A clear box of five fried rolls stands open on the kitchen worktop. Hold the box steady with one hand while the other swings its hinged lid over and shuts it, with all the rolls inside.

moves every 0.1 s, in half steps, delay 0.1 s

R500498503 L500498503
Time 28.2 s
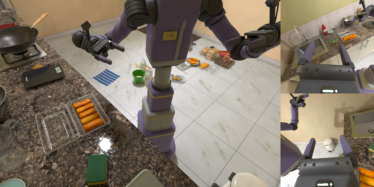C544 R481578382585507447447520418068e464598453 L572554361407507463468539586068e616590418

R500500503
R501504498500502503500
R499510492500506506500 L502500504
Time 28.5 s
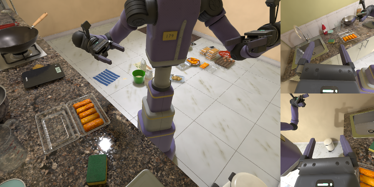C544 R481578382585507447447520418068e464598453 L572554360407507463468539587068e616590418

R497516485502512510500
R494524479502516513500
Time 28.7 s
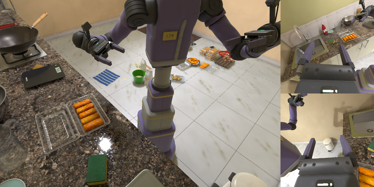C544 R481579380583509445445520419068e464598453 L572554361407507463468539587068e616590418

R491530474503520518500
R485536469502524523500
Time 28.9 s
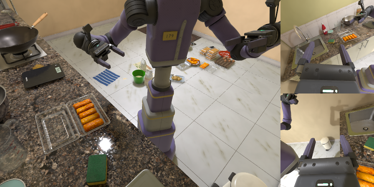C544 R481582378579513441439518423068e464598453 L572554361407507463468539587068e616590418

R480538465501528527500
R476540464497532531500
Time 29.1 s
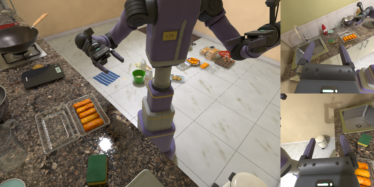C544 R479586374573520434432513428068e464598453 L572554361407507463468539587068e616590418

R470538464494534537500
R465532465491534542500
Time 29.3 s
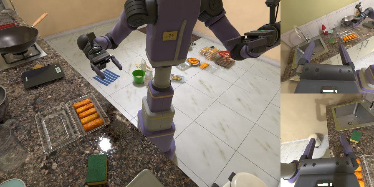C544 R477589371565526428425507434068e465599454 L572554361407507463468539587068e616590418

R459526465487534546500
R456516468483534551500
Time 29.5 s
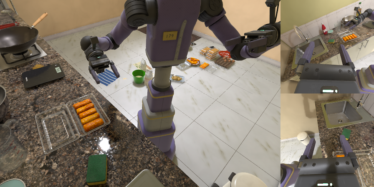C544 R473594365547533418416489447068e466599454 L572554361407507463468539587068e616590418

R457502471479534556500e512506502
R460484476472532560500e509504505
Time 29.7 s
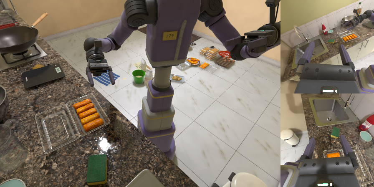C544 R468596361530535411414470459068e468600454 L572554361407507463468539587068e616590418

R466466481467528567500e512506505
R473446485461522577500e510506501
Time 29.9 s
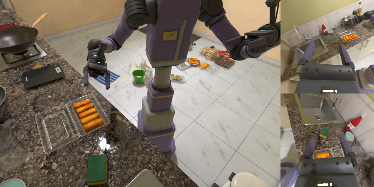C544 R463595358511531406419448473068e469601454 L572554361407507463468539587068e616590418

R482424487453514605500e501500498
R489404491451508644500
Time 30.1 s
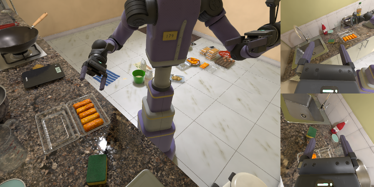C544 R460590356496518402436424489068e470601455 L572554361407507463468539586068e616590418

R500396500453510673500
R509404511456518681500
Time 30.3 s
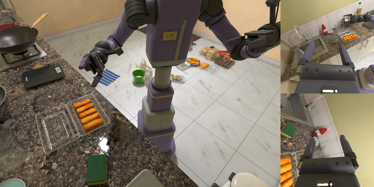C544 R459583355490502401467405502068e468600455 L572554361407507463468539587068e616590418

R520416522458526682500
R532430530458532685500
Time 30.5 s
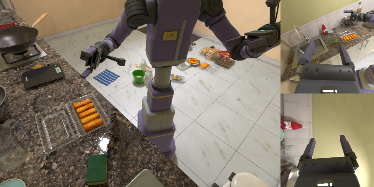C544 R460569355494473404549415521068e466599455 L572554361407507463468539587068e616590418

R545452533458534682500e484488500
R553478530455532677500e486488501
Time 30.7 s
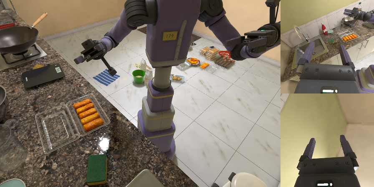C544 R462563357504461408586454523068e464597455 L572554361407507463468539587068e616590418

R557506525454528671500e487488500
R553530521455522664500
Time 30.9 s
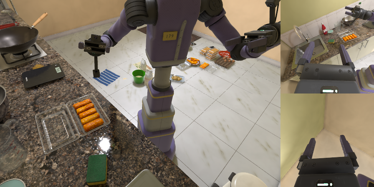C544 R468559361523456413596523513068e463595456 L572554361407507463468539587068e616590418

R543550521459514657500
R528566519464506648500
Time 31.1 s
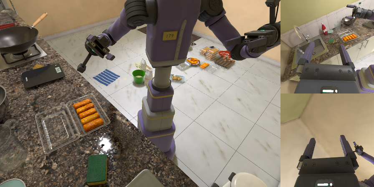C544 R475562364546465418551586492068e462594456 L572554361407507463468539587068e616590418

R516576519467498637500
R500580518473492627500
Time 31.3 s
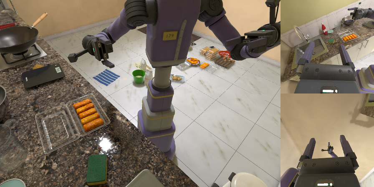C544 R479569365558484420496597478068e461593456 L572554361407507463468539587068e616590418

R486578520480486617500e487488500
R478572520484482605500e488490498
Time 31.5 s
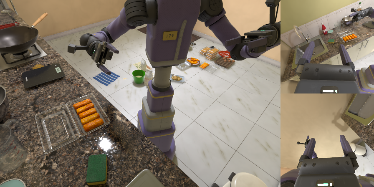C544 R479578367563506422452582467068e460592457 L572554361407507463468539587068e616590418

R469566521489480590500e490492499
R466556521495480577500e491492498
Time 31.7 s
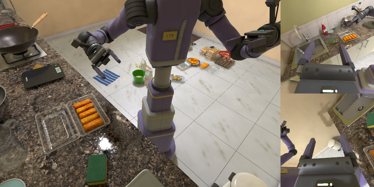C544 R476586369561527426427554459068e459591457 L572554361407507463468539587068e616590418

R466546521497482566500e491492498
R470538519500484552500e493492499
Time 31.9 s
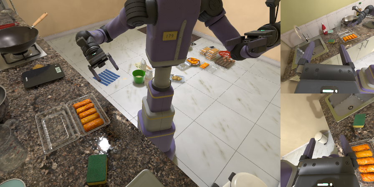C544 R472593371557543429418530452068e458590457 L572554361407507463468539587068e616590418

R474528518502486541500e494494498
R481518513501490530500e495496496
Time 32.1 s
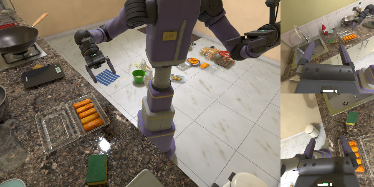C544 R469598373551554433416512446068e458590457 L572554361407507463468539587068e616590418

R489510509501494517500e497498497
hold
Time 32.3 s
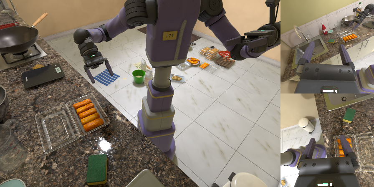C544 R467599374548559435418504443068e458589457 L572554361407507463468539587068e616590418

R500500503500500503500
R500498503
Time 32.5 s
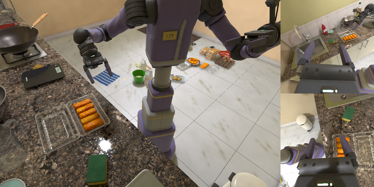C544 R466600375546561436419500442068e457589457 L572554361407507463468539587068e616590418

hold
hold
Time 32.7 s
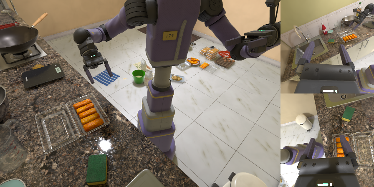C544 R466600375545562436419500442068e457589457 L572554361407507463468539587068e616590418

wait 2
R502498504
R503498505
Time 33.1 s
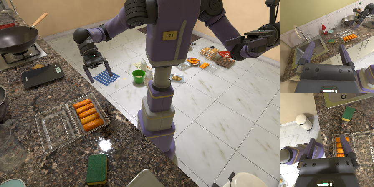C544 R466600375545562436419500442068e457589457 L572554361407507463468539587068e616590418

hold
hold
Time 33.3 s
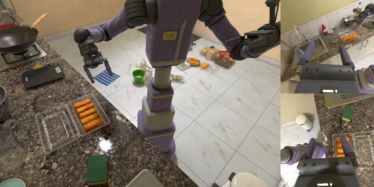C544 R466600375545562436418500442068e458589457 L572554361407507463468539587068e616590418

hold
R500502503 L500504503
R500514503e500518494 L500514503e507510501
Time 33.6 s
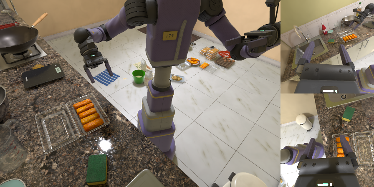C544 R466600375545562436418500442068e458589457 L572554361407507463468539587068e616590418

R500528503e501536493 L500526503e513522503
R502538501e501546493 L503538503e510534503
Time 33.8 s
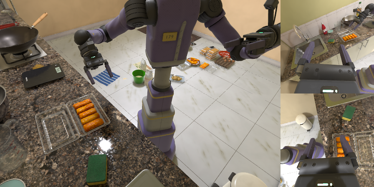C544 R466602375545562436418500442068e458591457 L572555361407507463468539587068e617591418

R502546501e504548495 L503548503e508540506
R500550503e505548497 L502552504e506542508
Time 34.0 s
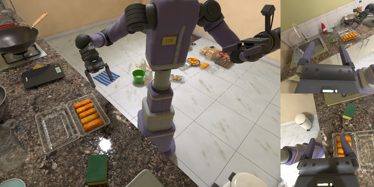C544 R466606375545562436418500442068e458596457 L572560360407507463468539587068e618595419

R502544504e503544497 L500544503e506540502
R502542504e501544496 L500542503e506540500
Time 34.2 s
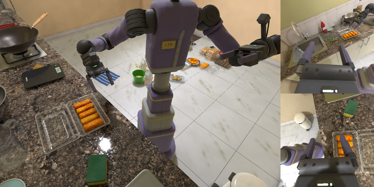C544 R466613375545562436419500442068e459601457 L572567360407507463468539586068e619600420

R500540503e501544496 L500542503e506540500
R500538503e500542494 L502540501e506538500
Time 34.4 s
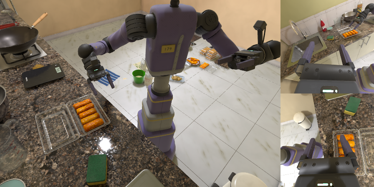C544 R466617375545562436419500442068e460606457 L572571360407507463468539587068e619604420

R502542501e501542496 L503540503e506538500
R502540501e501542496 L502540504e506538500
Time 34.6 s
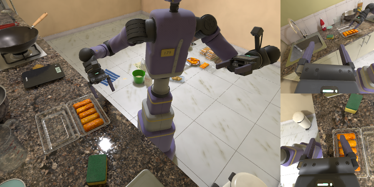C544 R466623375545562436419500442068e460611456 L572576360407507463468539587068e620608420

R500538503e501542496 L500538503e506538500
R500538503e501542496 L500538503e506538500
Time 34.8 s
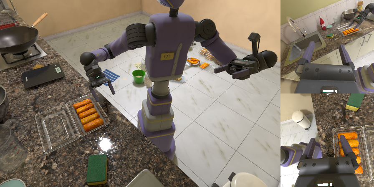C544 R466627375545562436418500442068e460615456 L572581360407507463468539587068e621613420

R500540503e501542496 L500540503e506538500
R500536503e501542496 L500536503e507536498
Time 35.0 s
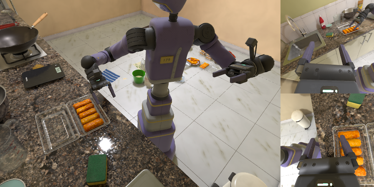C544 R466632375545562436419500442068e460620456 L572585360407507463468539586068e622617420

R500524503e497536495 L502524504e508530496
R500512503e497520495 L502510504e507514498
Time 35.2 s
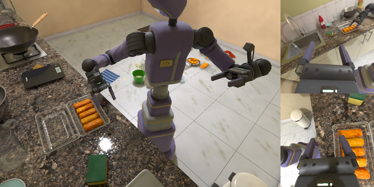C544 R466636375545562436418500442068e461625456 L572589360407507463468539587068e622621420

R500502503
hold
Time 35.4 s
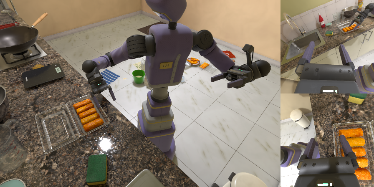C544 R466636375545562436418500442068e460627456 L572590360407507463468539586068e623623420

hold
hold
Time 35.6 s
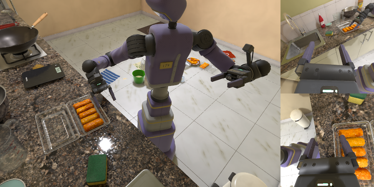C544 R466636375545562436418500442068e461627456 L572590361407507463468539586068e623623420

R502528501 L483510501501500498500
R503554503500498497500 L464520499505500497500
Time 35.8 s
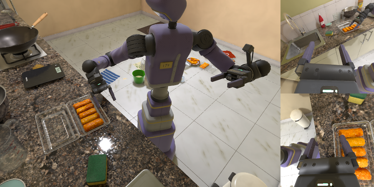C544 R466637375545562436419500442068e461627456 L572590360407507463468539587068e623623420

R502554504 L450530497508502494500
R502544504500500500500 L440534496509502492500
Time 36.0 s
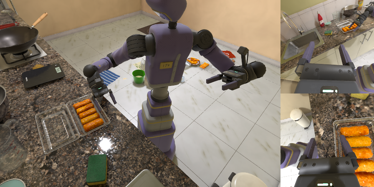C544 R466644375547561436419501441068e463629456 L567593360408510463469537588068e623623420

R509524508 L434536497511502493500
R515506513 L433536498511502493500
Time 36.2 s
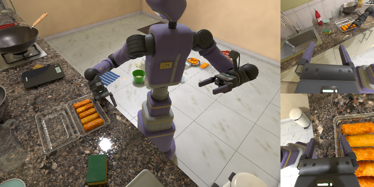C544 R467648375547561436419501442068e465631457 L560597359408514465471535589068e621624418

R521500518 L435538500509500492500
R524500518 L436538501509500492500
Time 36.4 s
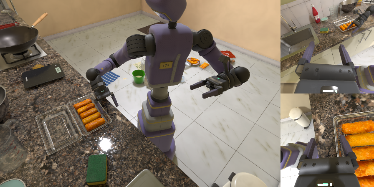C544 R468648377546561436419500442068e467631458 L552601359408518466472532591068e619625415

R523500517 L435536502511502493500
R520496514 L435536502511502493500
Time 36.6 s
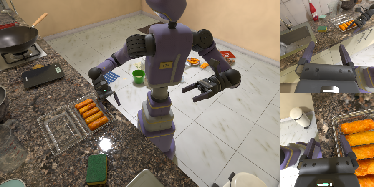C544 R470648378546561436419500442068e469631460 L547604358408521466473530592068e616626413

R511478509 L436536504509500492500
R497462503 L435536505509500492500
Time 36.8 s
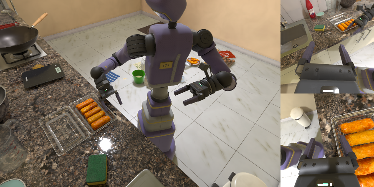C544 R473647380546561436419500442068e470631461 L538609358409525468475526593068e613627410

R476464501501508496500 L434536507509502492500
R453472497502516491500 L434536507511502493500
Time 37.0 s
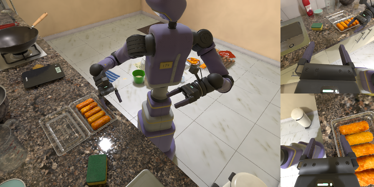C544 R472644380546561436419500442068e468629461 L532612359409528469475524594068e609628408

R431474494502522488500 L435536508511502493500
R416472494502528486500 L435536508509502492500
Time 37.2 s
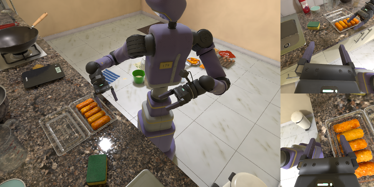C544 R467641379544561434416504447068e466628461 L525616359410531471477521595068e604629405

R410474494500532484500 L437536509509500492500
R410478494502532486500 L437534512509500492500
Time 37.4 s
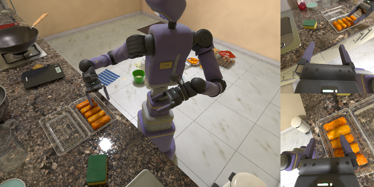C544 R455637378540558429410510458068e463627459 L515621360410536474478517596068e599630403

R411484493502530486500 L437534512511502493500
R409488493502532486500 L437536512511502493500
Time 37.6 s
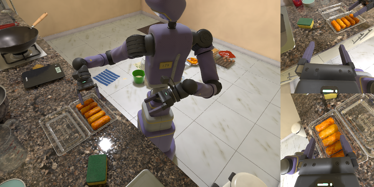C544 R445635377534557425406516469068e461626457 L508625361411539475479514597068e593631402

R409492493502532486500 L436536514509500492500
R409498493502532486500 L437534515509500492500
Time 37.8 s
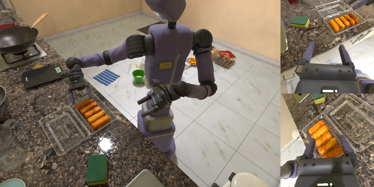C544 R435634376529555422404522480068e458624455 L501630362412542478480511597068e587632401

R407502495502532486500 L437534515511502493500e435506502
R409506496503532484500 L438532518511502493500e431506507
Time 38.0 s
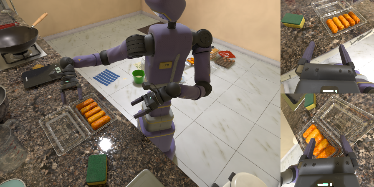C544 R425634375523554419404528491068e455623452 L494633363414546479481508598068e581632400

R409512496503532484500 L436532519509502492500
R410514494503532487500 L439532519508500494500
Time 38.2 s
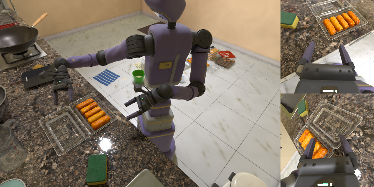C544 R415635375517554418406534503068e451621448 L486637365415549482482504598068e574633401

R427514496503526490500 L450526515507500495500
R449512498501520493500 L466518513505500497500
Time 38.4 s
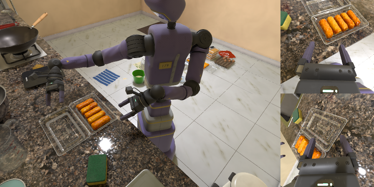C544 R405637374511554417409539513068e448619444 L479641367416551484482502598068e567633402

R473506501500512497500 L484510510
hold
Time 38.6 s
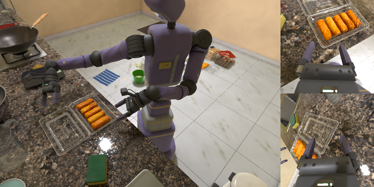C544 R400638373507554416411541519068e447618441 L476643368416553485482500598068e563632402

R502500504 L503498503
hold
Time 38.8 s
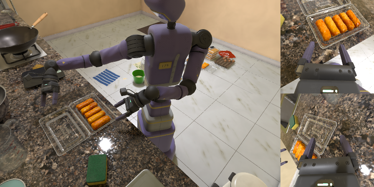C544 R400638373507554416411541519068e446617440 L476643368416553485482500598068e563632403

R502498501
hold
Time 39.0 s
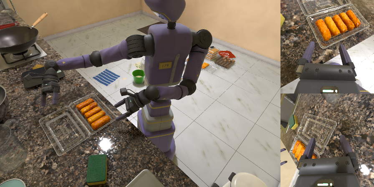C544 R399639374506554416411541520068e446617440 L476643368416553485482500598068e563632403

hold
hold
L505496504
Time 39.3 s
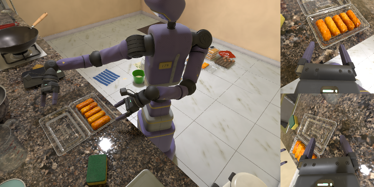C544 R399639373506554416411541520068e446617440 L476643368416553485482500598068e563632403

hold
hold
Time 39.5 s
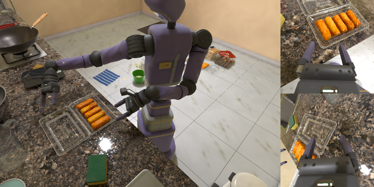C544 R399639373506554416411541520068e446617440 L476643368416553485482500598068e563632402

hold
Le499492492
Le506484484
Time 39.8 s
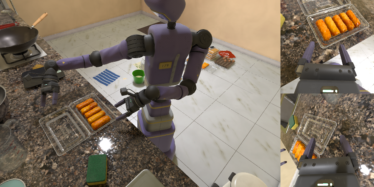C544 R399639373506554416411541520068e446617440 L476643368416553485482500598068e563632402

R504498501 L502500504e508482481
R507512482500498500500 L496522505e497496497
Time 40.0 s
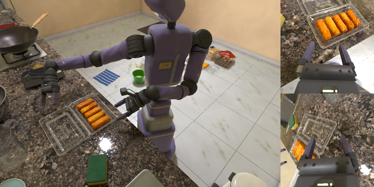C544 R399639373506554416411541520068e446617440 L476643368416553485482500598068e564631401

R509534455500494500500 L490552505501498498500
R510540451 L482548503
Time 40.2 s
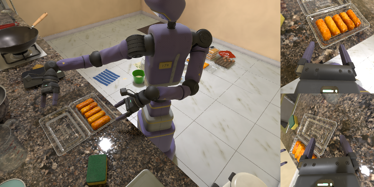C544 R400640372507554416411541519068e446617439 L475645368416553485482500598068e565631400

R513534464 L476524498
R514520478 L479506500
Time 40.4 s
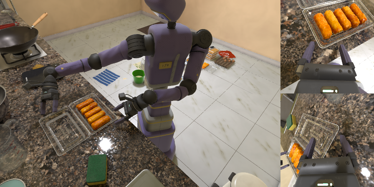C544 R401645365509554416410541517068e446618434 L473651368417553484481500598068e562632402

R514508483 L487496502e482486493
R512492489 L495494503e491488492
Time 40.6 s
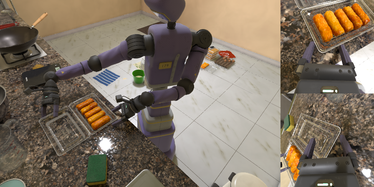C544 R401647363509554416410541517068e446619432 L471652367417553484481500598068e559631402

R505474497 L500494503
R506458502500500497500
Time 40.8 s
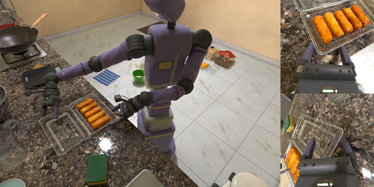C544 R403647361509554416410541517068e446620432 L469652367417553484481500598068e559630401

R509448505500502494500
R515436510500508487500
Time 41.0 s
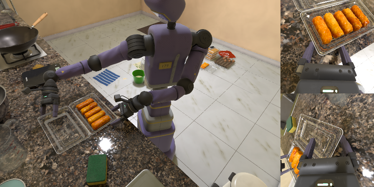C544 R403643361509554417411542517068e445618433 L469651367417553484481500598068e559630401

R520426517503514479500
R526426522502518473500
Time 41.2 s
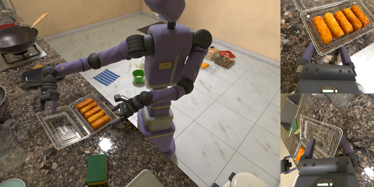C544 R404637361509554416413545520068e445617435 L469651367417553484481500598068e559630401

R529432527502520470500 Le497492495
R534440534503520469500e506496526
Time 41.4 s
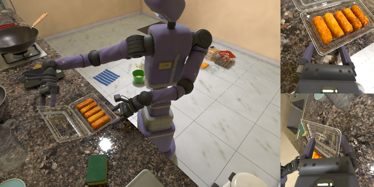C544 R406629363509555417420553527068e445615439 L469651367417553484481500598068e559630401

R540450539503518469500 L502498501500498500500
R545462543502518470500
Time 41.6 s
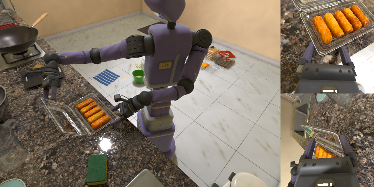C544 R409623366508555417426560532068e446614443 L469651367417553484481500598068e559629401

R548474549502518470500
R549486550502516473500
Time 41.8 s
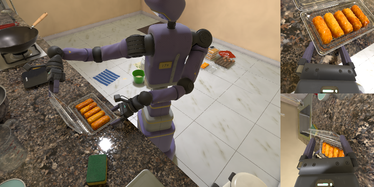C544 R414618371508555417438569539068e447615447 L469651367417554484480500598068e559629401

R548498549501512477500e532530530
R545514543500508484500e534538521
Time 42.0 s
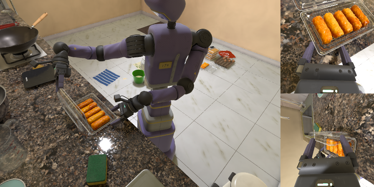C544 R418616375508555417446573542068e450616452 L469651367417554484480500598068e559629401

R541526538e537536521
R535536530500496503500 L500496503
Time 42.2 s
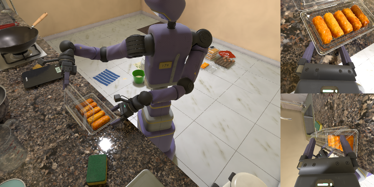C544 R424617381508554416455577545068e455620455 L469651367417554484480500598068e559629401

R527546521502490510500
R519550511504486517500
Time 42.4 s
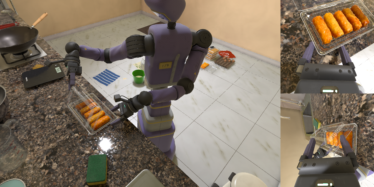C544 R428621384509554417454576545068e459624458 L469651367417554484480500598068e559629401

R513548506505480525500
R512540505505476528500
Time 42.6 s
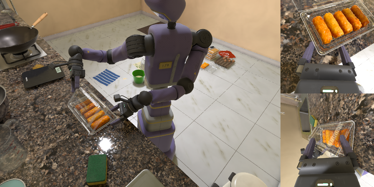C544 R430627385509556418447573544068e462626459 L469651367417554484480500598068e559629401

R512534505507476529500
R515528507507478529500
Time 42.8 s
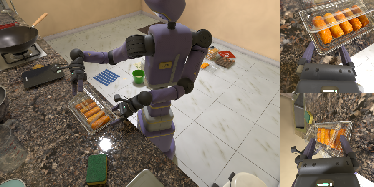C544 R431632386510559420436565540068e463627459 L469651367417554484480499598068e559629401

R515524510505478531500
R515520510507476529500
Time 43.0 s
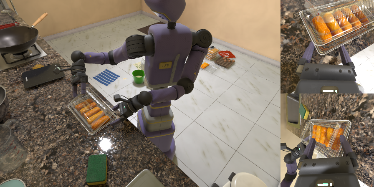C544 R432634386510561422428559536068e464627460 L469651367417554484480500598068e559629401

R513516509507476529500
R511512509505478528500
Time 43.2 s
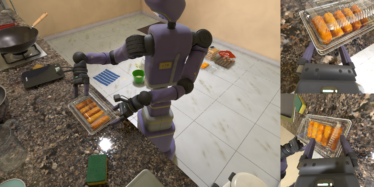C544 R434638387510565425416546529068e465628461 L469651367417554484480500598068e559629401

R509508511505480525500
R508508509504486520500
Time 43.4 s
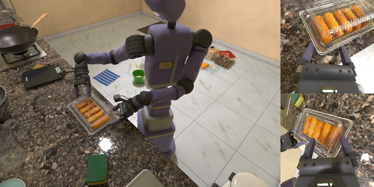C544 R435639388509568427410536523068e466627461 L469651367417554484480500598068e559629401

R505510504501494511500 L502498501
R503512503500498506500
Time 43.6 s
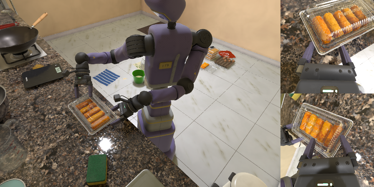C544 R435640388508569428406530518068e467627462 L469651367417554484480500598068e559629401

R503518503502500504500
R503518503500500506500
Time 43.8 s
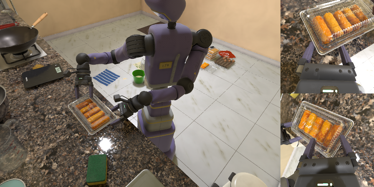C544 R436642389507570429405526517068e467628462 L469651367417554484480500598068e558629401

R502522504502500507500
L499498502
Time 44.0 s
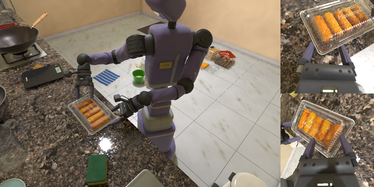C544 R436642389506569428405526517068e468628463 L469651367417554484480500598068e558628401

R499524502
hold
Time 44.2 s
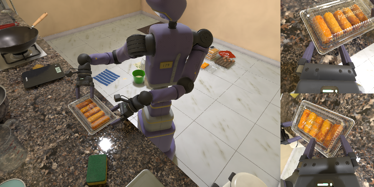C544 R436642389506568427405526516068e468628463 L469651367417554484480500598068e558628401

R499522502508500506500
hold
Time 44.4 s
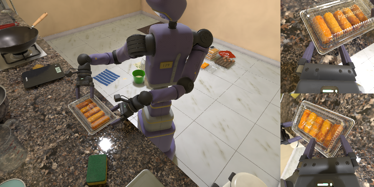C544 R436642389506568427405527516068e468628462 L469651367417553484480500598068e558628401

hold
R499506502 L509500502
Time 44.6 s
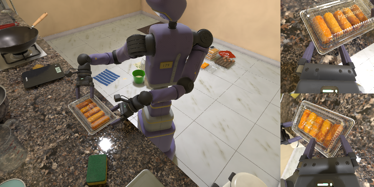C544 R436642389506568427405527517068e468628462 L469651367417553484480500598068e558628401

R497482503 L522500505
R487452510 L539490507
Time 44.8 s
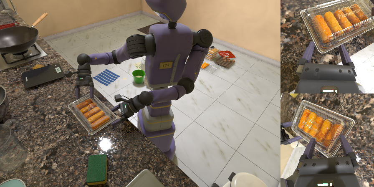C544 R436642389506569428405526517068e468628463 L470651367417553484480500598068e559629401

R476426522 L555472510
R465420535e465466494 L558448512e544512501
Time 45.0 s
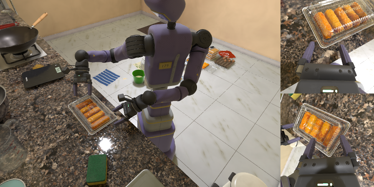C544 R433635390505570429404524517068e466626463 L475650367417554484480500598068e563631401

R452428541e465478483 L552430510e525508505
R452446538e469480484 L537432505e510502501
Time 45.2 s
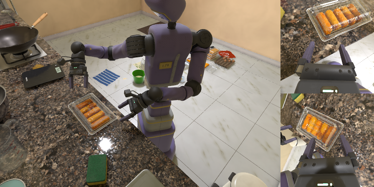C544 R429627394504571429404523517068e462622463 L481643369417553483480500598068e569632401

R461464530 L523448504500500500500e504494493
R476480519 L513468503
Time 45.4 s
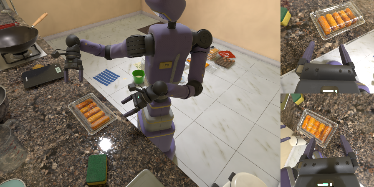C544 R424622398504570429404523517068e459620461 L485637369417553483480500598068e570633401

R492490509
hold
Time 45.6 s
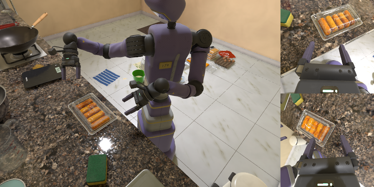C544 R422620399504570429404523517068e457618461 L486634369417553483480500598068e571632400

hold
hold
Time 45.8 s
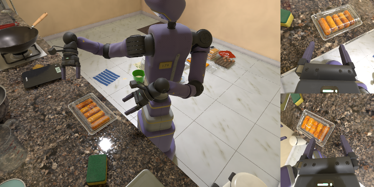C544 R422620399504570429404523517068e457618461 L486634369417553483480500598068e571632400

hold
hold
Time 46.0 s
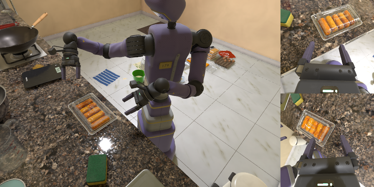C544 R422620399504571429404523517068e457618461 L486634369417553483480500598068e571632400

R502500504
hold
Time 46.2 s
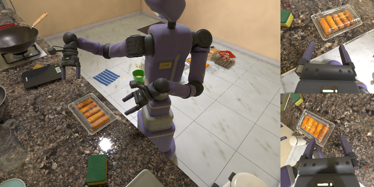C544 R422620399504570429404523517068e457618461 L486634369417553483480500598068e571632400

R500500503
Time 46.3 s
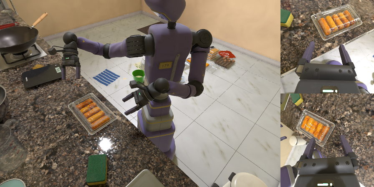C544 R422621399504570429404523517068e457618461 L486634369417553483480500598068e571632400

hold
hold
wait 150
done
